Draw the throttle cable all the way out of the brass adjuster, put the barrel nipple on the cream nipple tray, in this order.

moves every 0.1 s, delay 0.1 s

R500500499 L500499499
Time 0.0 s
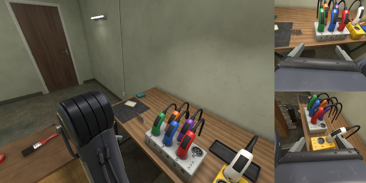C530 R595611283482553583586467539110e566544178 L474622358576554536545496411110e474541296

B500504498
B502514493
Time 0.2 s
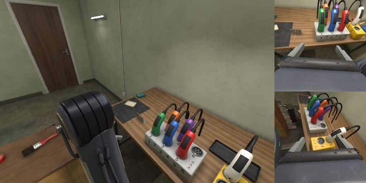C530 R595611283482553583586467539110e566544178 L474622358576554536545496411110e474541296

L499501501 B503528487
B505540481
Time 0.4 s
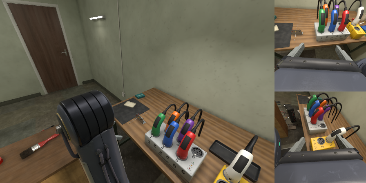C529 R595611284482552583586467539110e567544178 L474621359576554537545496411110e474541295

B506550477
B507556473
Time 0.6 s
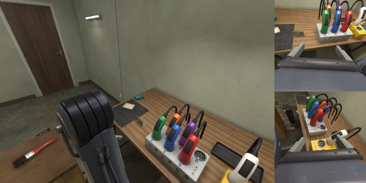C530 R595611284482553583586467540110e568544176 L474622359576554537545496411110e475541294

B507558472
B507559472
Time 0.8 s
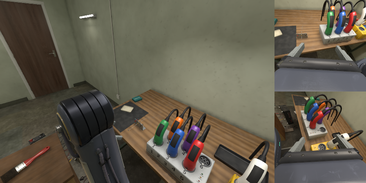C530 R595611283482553583586467540110e569544176 L474622358576554536545496411110e475541293

B507554474
B506547477
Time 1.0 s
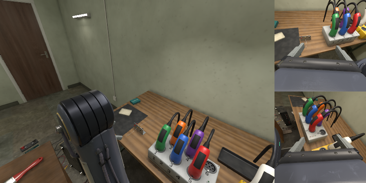C530 R595611283482553583586467540110e569544175 L474622358576554536545496411110e475541293

B505537482
B503524489
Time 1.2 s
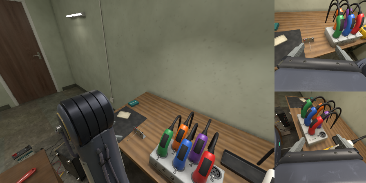C530 R595611283482553583586467540110e568544175 L474622358576554536545496411110e475541293

B501511495
R501499497
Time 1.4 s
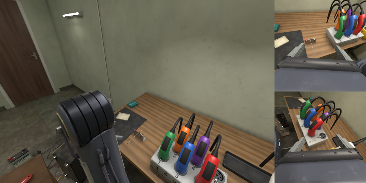C530 R595611283482553583586467540110e567544176 L474622358576554536545496411110e475541294

hold
hold
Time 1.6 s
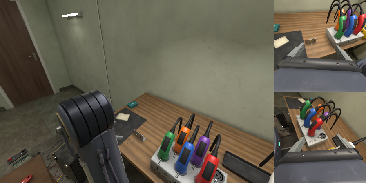C530 R595611283482553583586467539110e566544178 L474622358576554536545496411110e474541296

hold
L500502500500499501460
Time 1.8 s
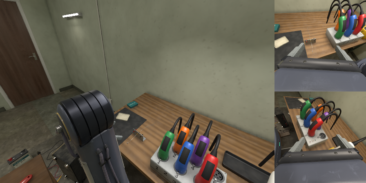C530 R595611283482553583586467539110e566544178 L474622358576554536545496411110e474541296

L501506501499499503460
L503512503497497507460
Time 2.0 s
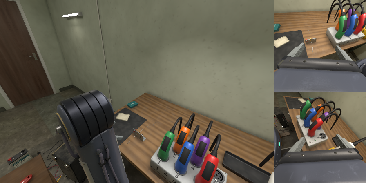C530 R595611283482553583586467540110e566544177 L474623359575555537546496411110e474541296

L504517505496496510460
L504521506496495512460
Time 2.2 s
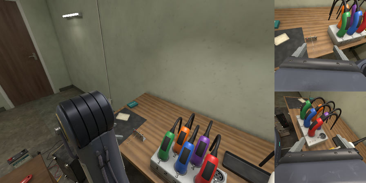C530 R595611283482553583586467540110e566544177 L475626360571560537549497413086e474541295

L503525507495494514460
L503525507494493515472
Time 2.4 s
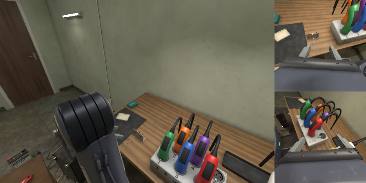C530 R595611283482553583586467540110e566544178 L476631361563568537552498415057e475541293

L503525507494493515500
L503524507495493515500
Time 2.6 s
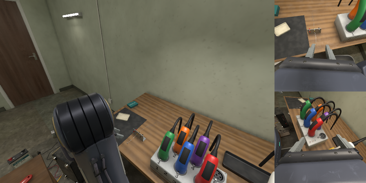C530 R595611283482553583586467540110e566544178 L476637363553577537557501418036e475540291

L503524507495493514500
L505530510496494513500
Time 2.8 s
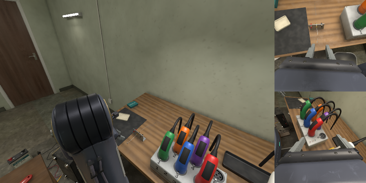C530 R595611283482553583586467539110e566544178 L477643365542583536560504420036e475540291

L507537512496495511500
L507537512497496509500
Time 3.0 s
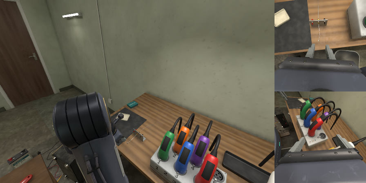C530 R595611283482553583586467539110e566544178 L479650367533588535563507423036e474541294

L507533510498497507500
L505523507498498505500
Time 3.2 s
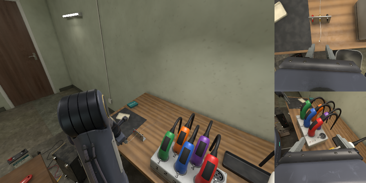C530 R595611283482553583586467539110e566544177 L480658370526591533565509424036e471543301

L502514504499499503500
hold
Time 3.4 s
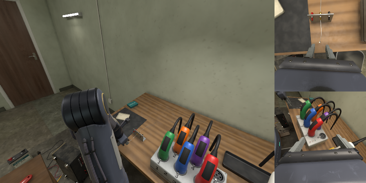C530 R595611283482553583586467540110e566544177 L481663372523592532565510425036e469545306

L500501499
hold
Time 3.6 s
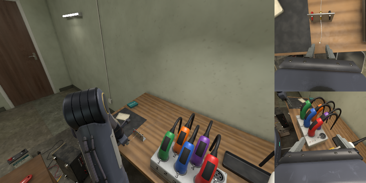C530 R595611283482553583586467540110e566544177 L481664372522592533565511425036e469546308

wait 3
L499499499
L499498499
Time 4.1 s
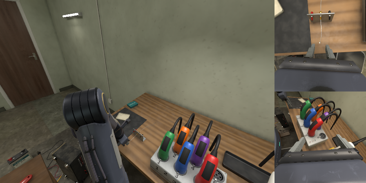C530 R595611283482553583586467540110e566544177 L481664372522592533565511425036e468546308

hold
hold
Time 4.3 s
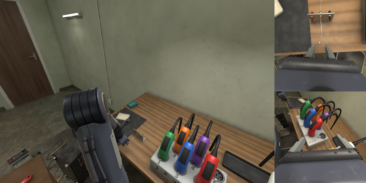C530 R595611283482553583586467540110e566544177 L481664372522592533565511425036e469545308

hold
L501503500500500500490
L501508502
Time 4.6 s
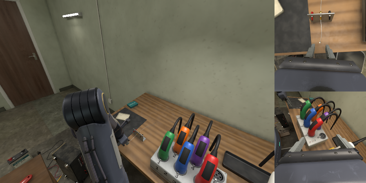C530 R595611283482553583586467540110e566544177 L481664372522592533565511425036e469545308

L502512504
L503515505
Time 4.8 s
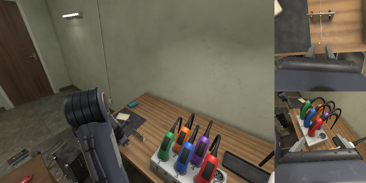C530 R595611283482553583586467540110e566544178 L481665372522592532565511425036e468546310

L503516505500499501500
L503516505
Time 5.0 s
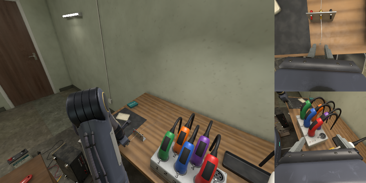C530 R595611283482553583586467540110e566544177 L482669373522592532565510425026e467548314

L503513504500500500500
L502509503
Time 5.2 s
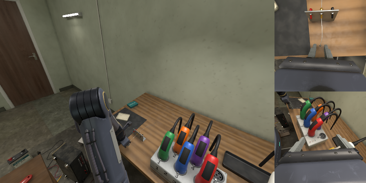C530 R595611283482553583586467540110e566544177 L483673375521592532566511426026e466550318

hold
L500500500
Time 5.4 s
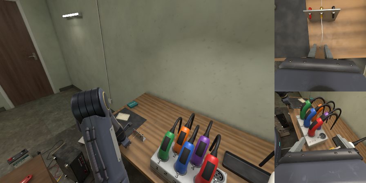C530 R595611283482553583586467540110e566544177 L483675376522592532566511425026e465552320

hold
L499500499500500500474
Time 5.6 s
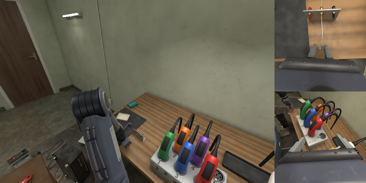C530 R595611283482553583586467540110e566544177 L483675376522592532566511425026e465552320

hold
L500499499
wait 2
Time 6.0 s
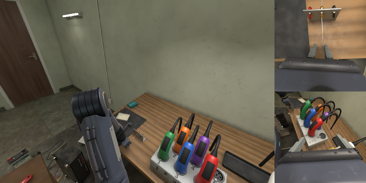C530 R595611283482553583586467540110e566544177 L483675376522592532566511425020e465552320

hold
hold
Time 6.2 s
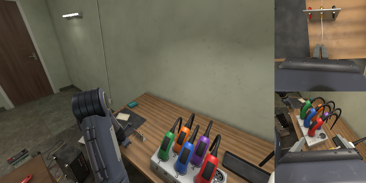C530 R595611283482553583586467540110e566544177 L483675376522592532566511425005e465552320

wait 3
L498498496
L495496493
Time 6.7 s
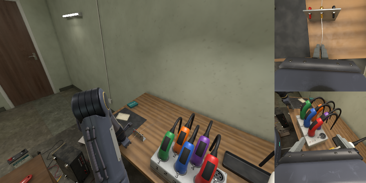C530 R595611283482553583586467540110e566544177 L483675376522592532566511425004e465552320

L491493488
L488492484
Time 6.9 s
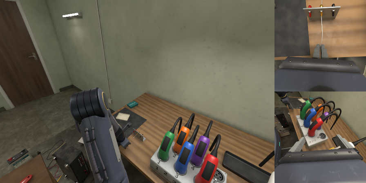C530 R595611283482553583586467540110e566544177 L482674374522592532566511425004e465551319

L486492481
L484493480
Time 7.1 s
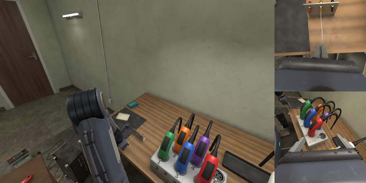C530 R595611283482553583586467540110e566544177 L479673370522592532566511425004e465550316

L480495478
L476497475
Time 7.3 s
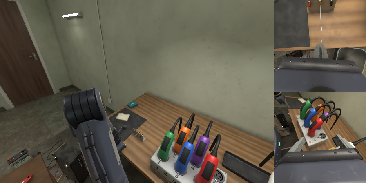C530 R595611283482553583586467540110e566544177 L475671366522592532566511425004e465548312

L475499473
L474500471499500501500
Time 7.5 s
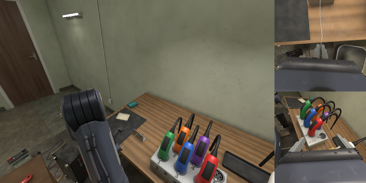C530 R595611283482553583586467540110e566544177 L470671360522592532566511425004e466546309

L473500472
L473500472
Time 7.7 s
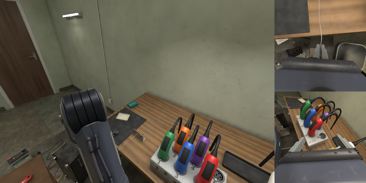C530 R595611283482553583586467540110e566544177 L464671354521592532566511425004e467546307

L474500473
L474500472
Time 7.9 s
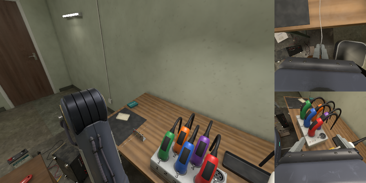C530 R595611283482553583586467540110e566544178 L458671348521592532566511425004e468545306

L474500472499500500500
L473500472
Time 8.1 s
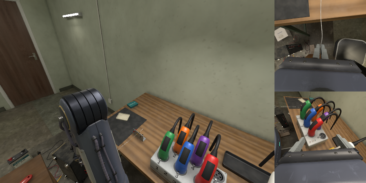C530 R595611283482553583586467540110e566544178 L453671342521592532566511425004e467545306

L473500472499500501500
L474500473
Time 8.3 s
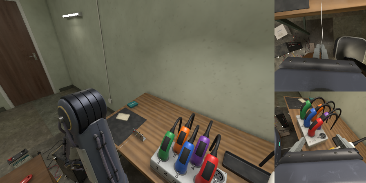C530 R595611283482553583586467540110e566544178 L447671336521593531566510425004e466546306

L477500476
L481500480
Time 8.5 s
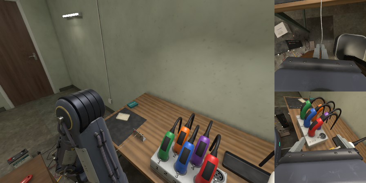C530 R595611283482553583586467540110e566544178 L441671330520593531566511425004e465546307

L487500486499500500500
L493500492
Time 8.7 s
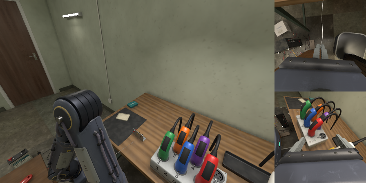C530 R595611283482553583586467540110e566544178 L437671326520593531566510425004e463547308

R501500499 L496500495
hold
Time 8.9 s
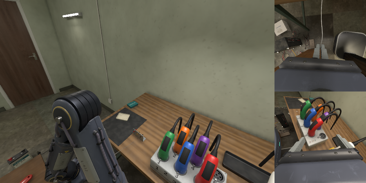C530 R595611283482553583586467540110e566544178 L436671325520593530565510425004e462548308

hold
hold
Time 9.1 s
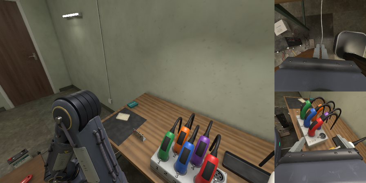C530 R595611283482553583586467539110e566544178 L436671325520593530565510425004e462548308

hold
hold
L501500501
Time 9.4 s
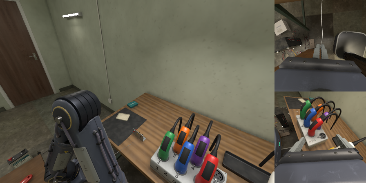C530 R595611283482553583586467539110e566544178 L436671325520593530565510425004e462548308

hold
hold
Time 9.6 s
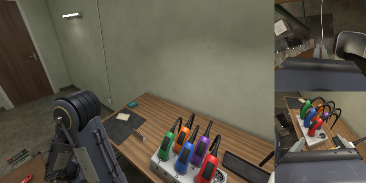C530 R595611283482553583586467540110e566544178 L436671325520593530566510425004e462548308

hold
hold
L501496500
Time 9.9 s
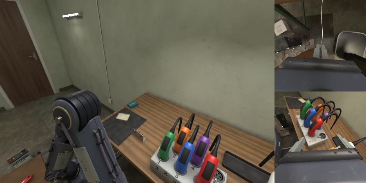C530 R595611283482553583586467540110e566544178 L436671325520593530566510425004e462548308

L502491502
L504483504
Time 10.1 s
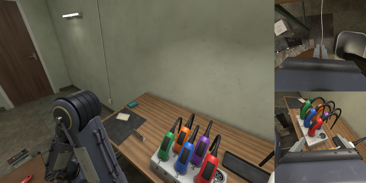C530 R595611283482553583586467540110e566544178 L436670325520593530566510425004e462547308

L505475507501501500500
L507466509
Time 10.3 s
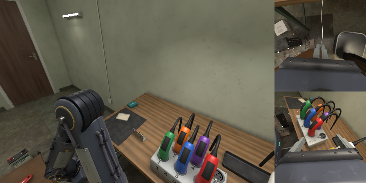C530 R595611283482553583586467539110e566544178 L437667326520593530566510425004e466546306

L508458512502501500500
L510452514502502501500
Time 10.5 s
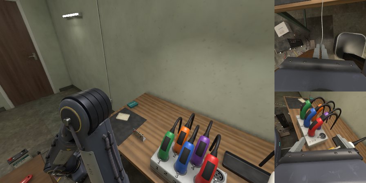C530 R595611283482553583586467539110e566544178 L438660328520593531565511425004e473543302

L511450514502503501500
L510450514502503501500
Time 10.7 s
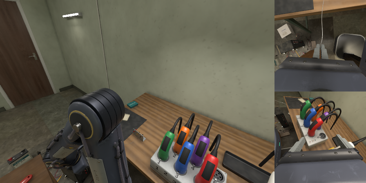C530 R595611283482553583586467539110e566544178 L441649331520593532564512424004e482540296

L510451515503503501500e531499481
L510450515503504501500
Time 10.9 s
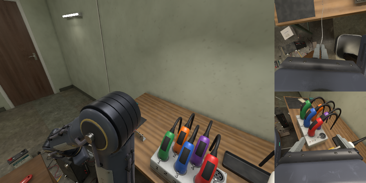C530 R595611283482553583586467539110e566544178 L443638335519593533562514423004e490539289

L510451516503505502500
L510452520503505503500
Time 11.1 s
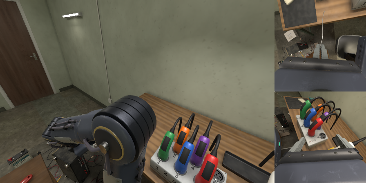C530 R595611283482553583586467539110e566544178 L445627338519592534560517422004e496539286

L511455524504505503500
L512459529504506503500e505501496
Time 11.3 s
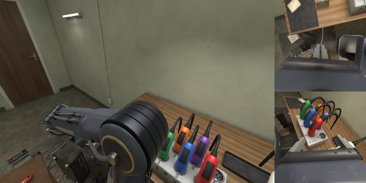C530 R595611283482553583586467539110e566544178 L447617342518592535556520420004e500540282

L512462535504506504500
L511470540504506504500
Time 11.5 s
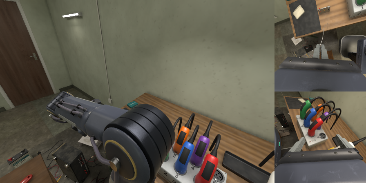C530 R595611283482553583586467539110e566544178 L450607349517591537552524418004e502540281

L512475545504507504500
L511482548504506505500
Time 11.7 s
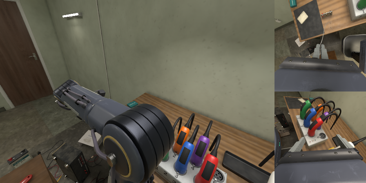C530 R595611283482553583586467539110e566544178 L453600357515591538547527416004e500540281

L510488550504506505500
L510494552504506505500
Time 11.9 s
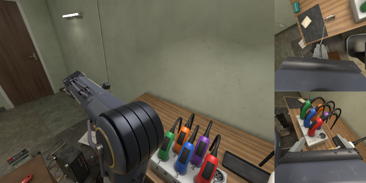C530 R595611283482553583586467539110e566544178 L455596368514591540542531415004e496539284

L509498551504506506500
L510499553504506506500
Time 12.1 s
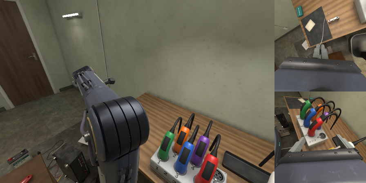C530 R595611283482553583586467539110e566544178 L458595379512590541537534414004e490539288

L509500551503506506500
L509500551503506506500
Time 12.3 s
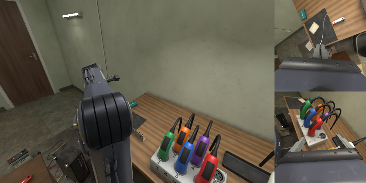C530 R595611283482553583586467539110e566544178 L460594391510590543531538413004e483540293

L509500552503506505500
L509500552503505505500
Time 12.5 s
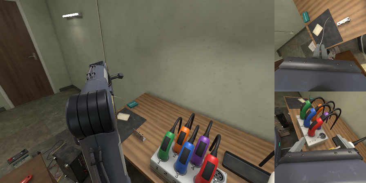C530 R595611283482553583586467539110e566544177 L462594402508590544525541412004e474542300

L508502551503505505500
L509506552503505505500e475536553
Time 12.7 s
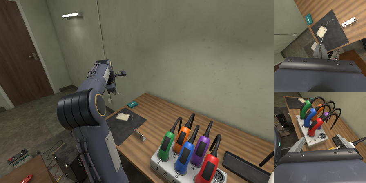C530 R595611283482553583586467540110e566544177 L464594414507589545520543412004e464547309

L509512550502504505500e489537553
L508521546502503505500e500535549
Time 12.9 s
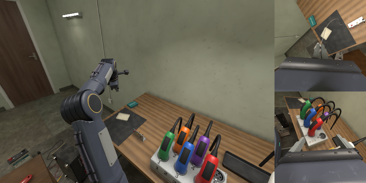C530 R595611283482553583586467539110e566544177 L466595425505589546515545412004e458555321

L507530541502503505500e506532541
L504539533501503504500e504528529
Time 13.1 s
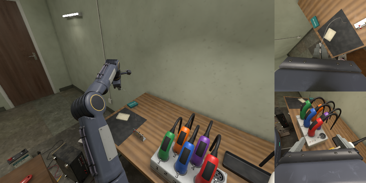C530 R595611283482553583586467539110e566544177 L468600436504588547511546412004e458563332

L503545523501503503500e500521520
L500549514501502503500
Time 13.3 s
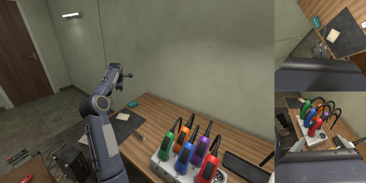C530 R595611283482553583586467540110e566544177 L469608444502588547508547412004e459570339

L499551506501501502500
L498551501501501501500
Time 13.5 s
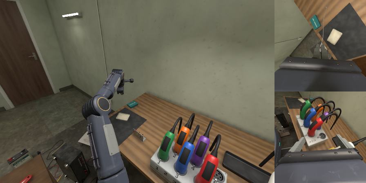C530 R595611283482553583586467540110e566544177 L470619448501588547506547412004e459573342

L498553499
L498551498e490514505
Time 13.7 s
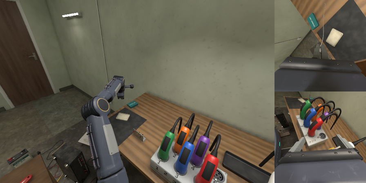C530 R595611283482553583586467540110e566544177 L469631448500588548505548412004e457575343

L498551497
L498549498
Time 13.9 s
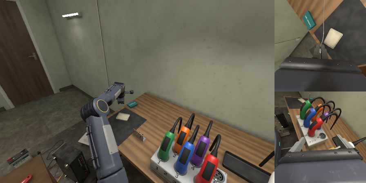C530 R595611283482553583586467540110e566544177 L469643448501588548505548412004e455578344

L498545498
L499536498
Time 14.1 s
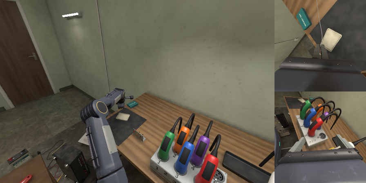C530 R595611283482553583586467540110e566544177 L468654448501588548505548412004e454582346

L499527498
L500519498
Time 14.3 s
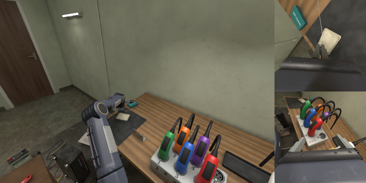C530 R595611283482553583586467540110e566544177 L468663448501588548505548412004e453585347

L500511498
L499504498
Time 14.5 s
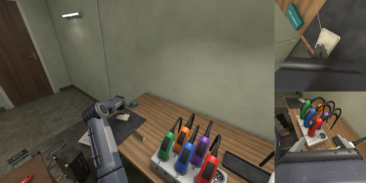C530 R595611283482553583586467540110e566544177 L468668448501588548505548412004e453586348

hold
hold
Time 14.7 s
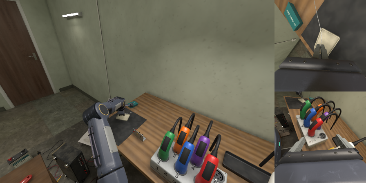C530 R595611283482553583586467540110e566544177 L468669448501588548505548412004e453587349

hold
hold
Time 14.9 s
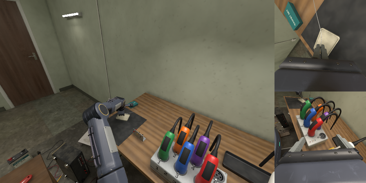C530 R595611283482553583586467540110e566544177 L468669448501588548505548412004e453587349

hold
L500497499
hold
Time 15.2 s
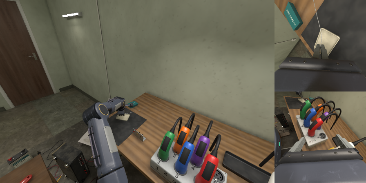C530 R595611283482553583586467540110e566544177 L468669448501588548505548412004e453587349

hold
hold
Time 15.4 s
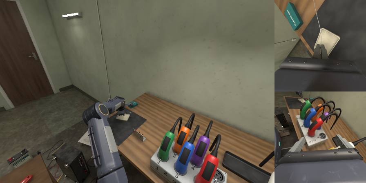C530 R595611283482553583586467540110e566544177 L468669448501588548505548412004e453587349

L500504498e496505501
L500509499
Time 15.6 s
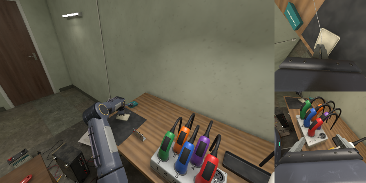C530 R595611283482553583586467540110e566544177 L468669448501588548505548412004e453587349

L499513500
L499514500
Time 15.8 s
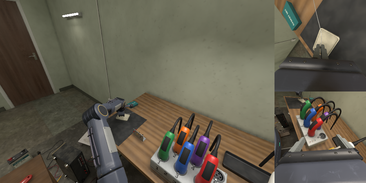C530 R595611283482553583586467540110e566544177 L468672448501588548505548412004e452589349

L500514500500500500500
L500511499
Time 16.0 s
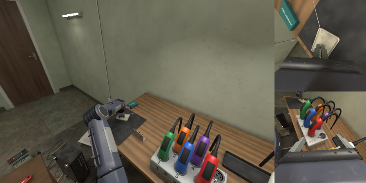C530 R595611283482553583586467540110e566544177 L468675448501588548505548412004e452591350

L499505499
hold
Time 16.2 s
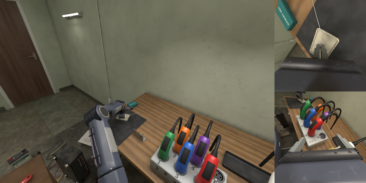C530 R595611283482553583586467540110e566544177 L468678448501588548505548412004e453592351

hold
hold
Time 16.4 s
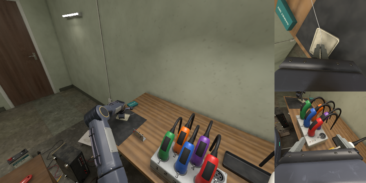C530 R595611283482553583586467540110e566544177 L468678449501588548505548412004e453592351

hold
hold
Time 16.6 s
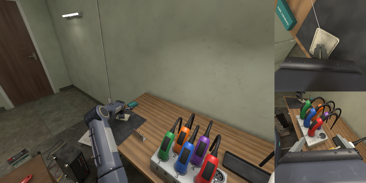C530 R595611283482553583586467540110e566544177 L467678449501588548505548412004e453592351

L501499499500500500510
L501498499
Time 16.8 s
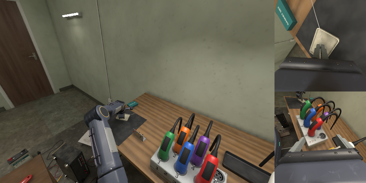C530 R595611283482553583586467540110e566544177 L468678449501588548505548412004e453592351

L500493498
L499486496
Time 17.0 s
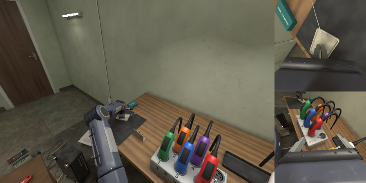C530 R595611283482553583586467540110e566544177 L468678448501588548505548412010e453593351

L499479493
L500476491500500499540
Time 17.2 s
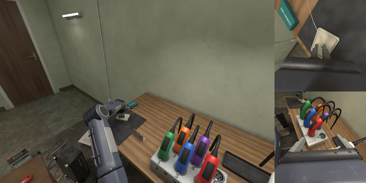C530 R595611283482553583586467540110e566544177 L468674448501588548505548412014e453591350

L500473489499500499540
L500472485499500500540
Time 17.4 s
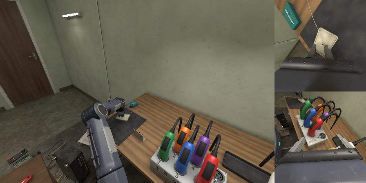C530 R595611283482553583586467540110e566544177 L468669446501588548505547412036e452587348

L501468478499500500527e496474481
L501464472498500500500
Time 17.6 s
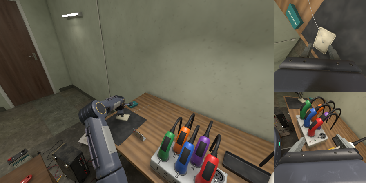C530 R595611283482553583586467540110e566544177 L468663442501588547505547412064e452582345

L500464471
L501467474498500500500
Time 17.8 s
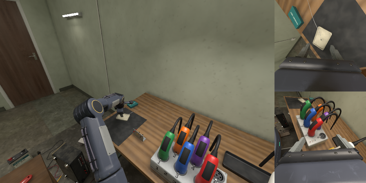C530 R595611283482553583586467540110e566544177 L468655436501589546505546411070e451575340

L501477481
L500487488
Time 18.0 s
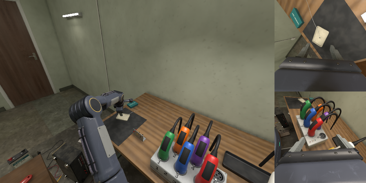C530 R595611283482553583586467540110e566544177 L468648431501589545505545411070e452569334

L500493494
hold
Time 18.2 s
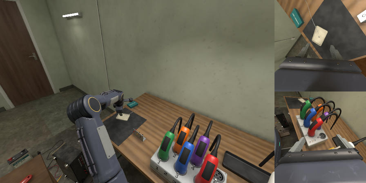C530 R595611283482553583586467540110e566544177 L468646429501590545505544411070e452566332

hold
L500499499
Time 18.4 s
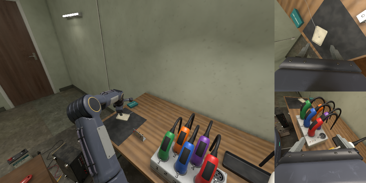C530 R595611283482553583586467540110e566544177 L468646429501590544505544410070e452566331

hold
hold
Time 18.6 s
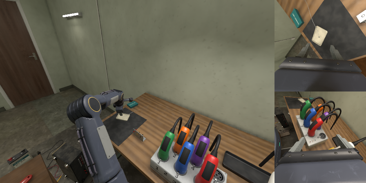C530 R595611283482553583586467540110e566544177 L468646429501590544505544410070e452566331

hold
hold
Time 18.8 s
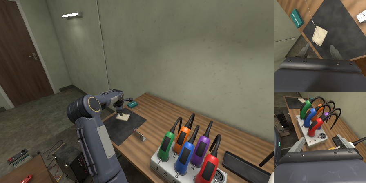C530 R595611283482553583586467540110e566544177 L468646429501590544505544410070e452566331

hold
hold
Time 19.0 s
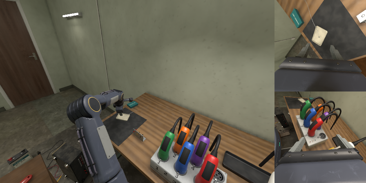C530 R595611283482553583586467540110e566544177 L468646429501590544505544410070e452566331

hold
hold
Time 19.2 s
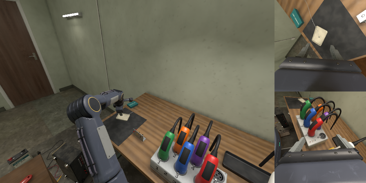C530 R595611283482553583586467540110e566544177 L468646429501590544505544410070e452566331

hold
hold
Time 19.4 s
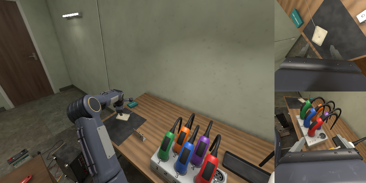C530 R595611283482553583586467540110e566544177 L468646429501590544505544410070e452566331

hold
hold
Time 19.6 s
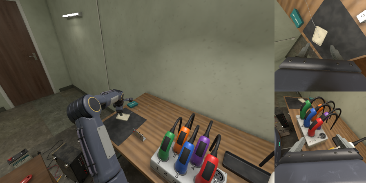C530 R595611283482553583586467540110e566544177 L468646429501590544505544410070e452566331

hold
hold
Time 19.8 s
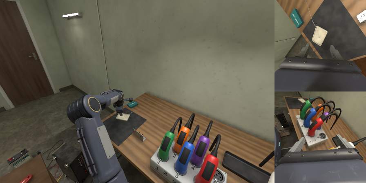C530 R595611283482553583586467540110e566544177 L468646429501590544505544410070e452566331

done
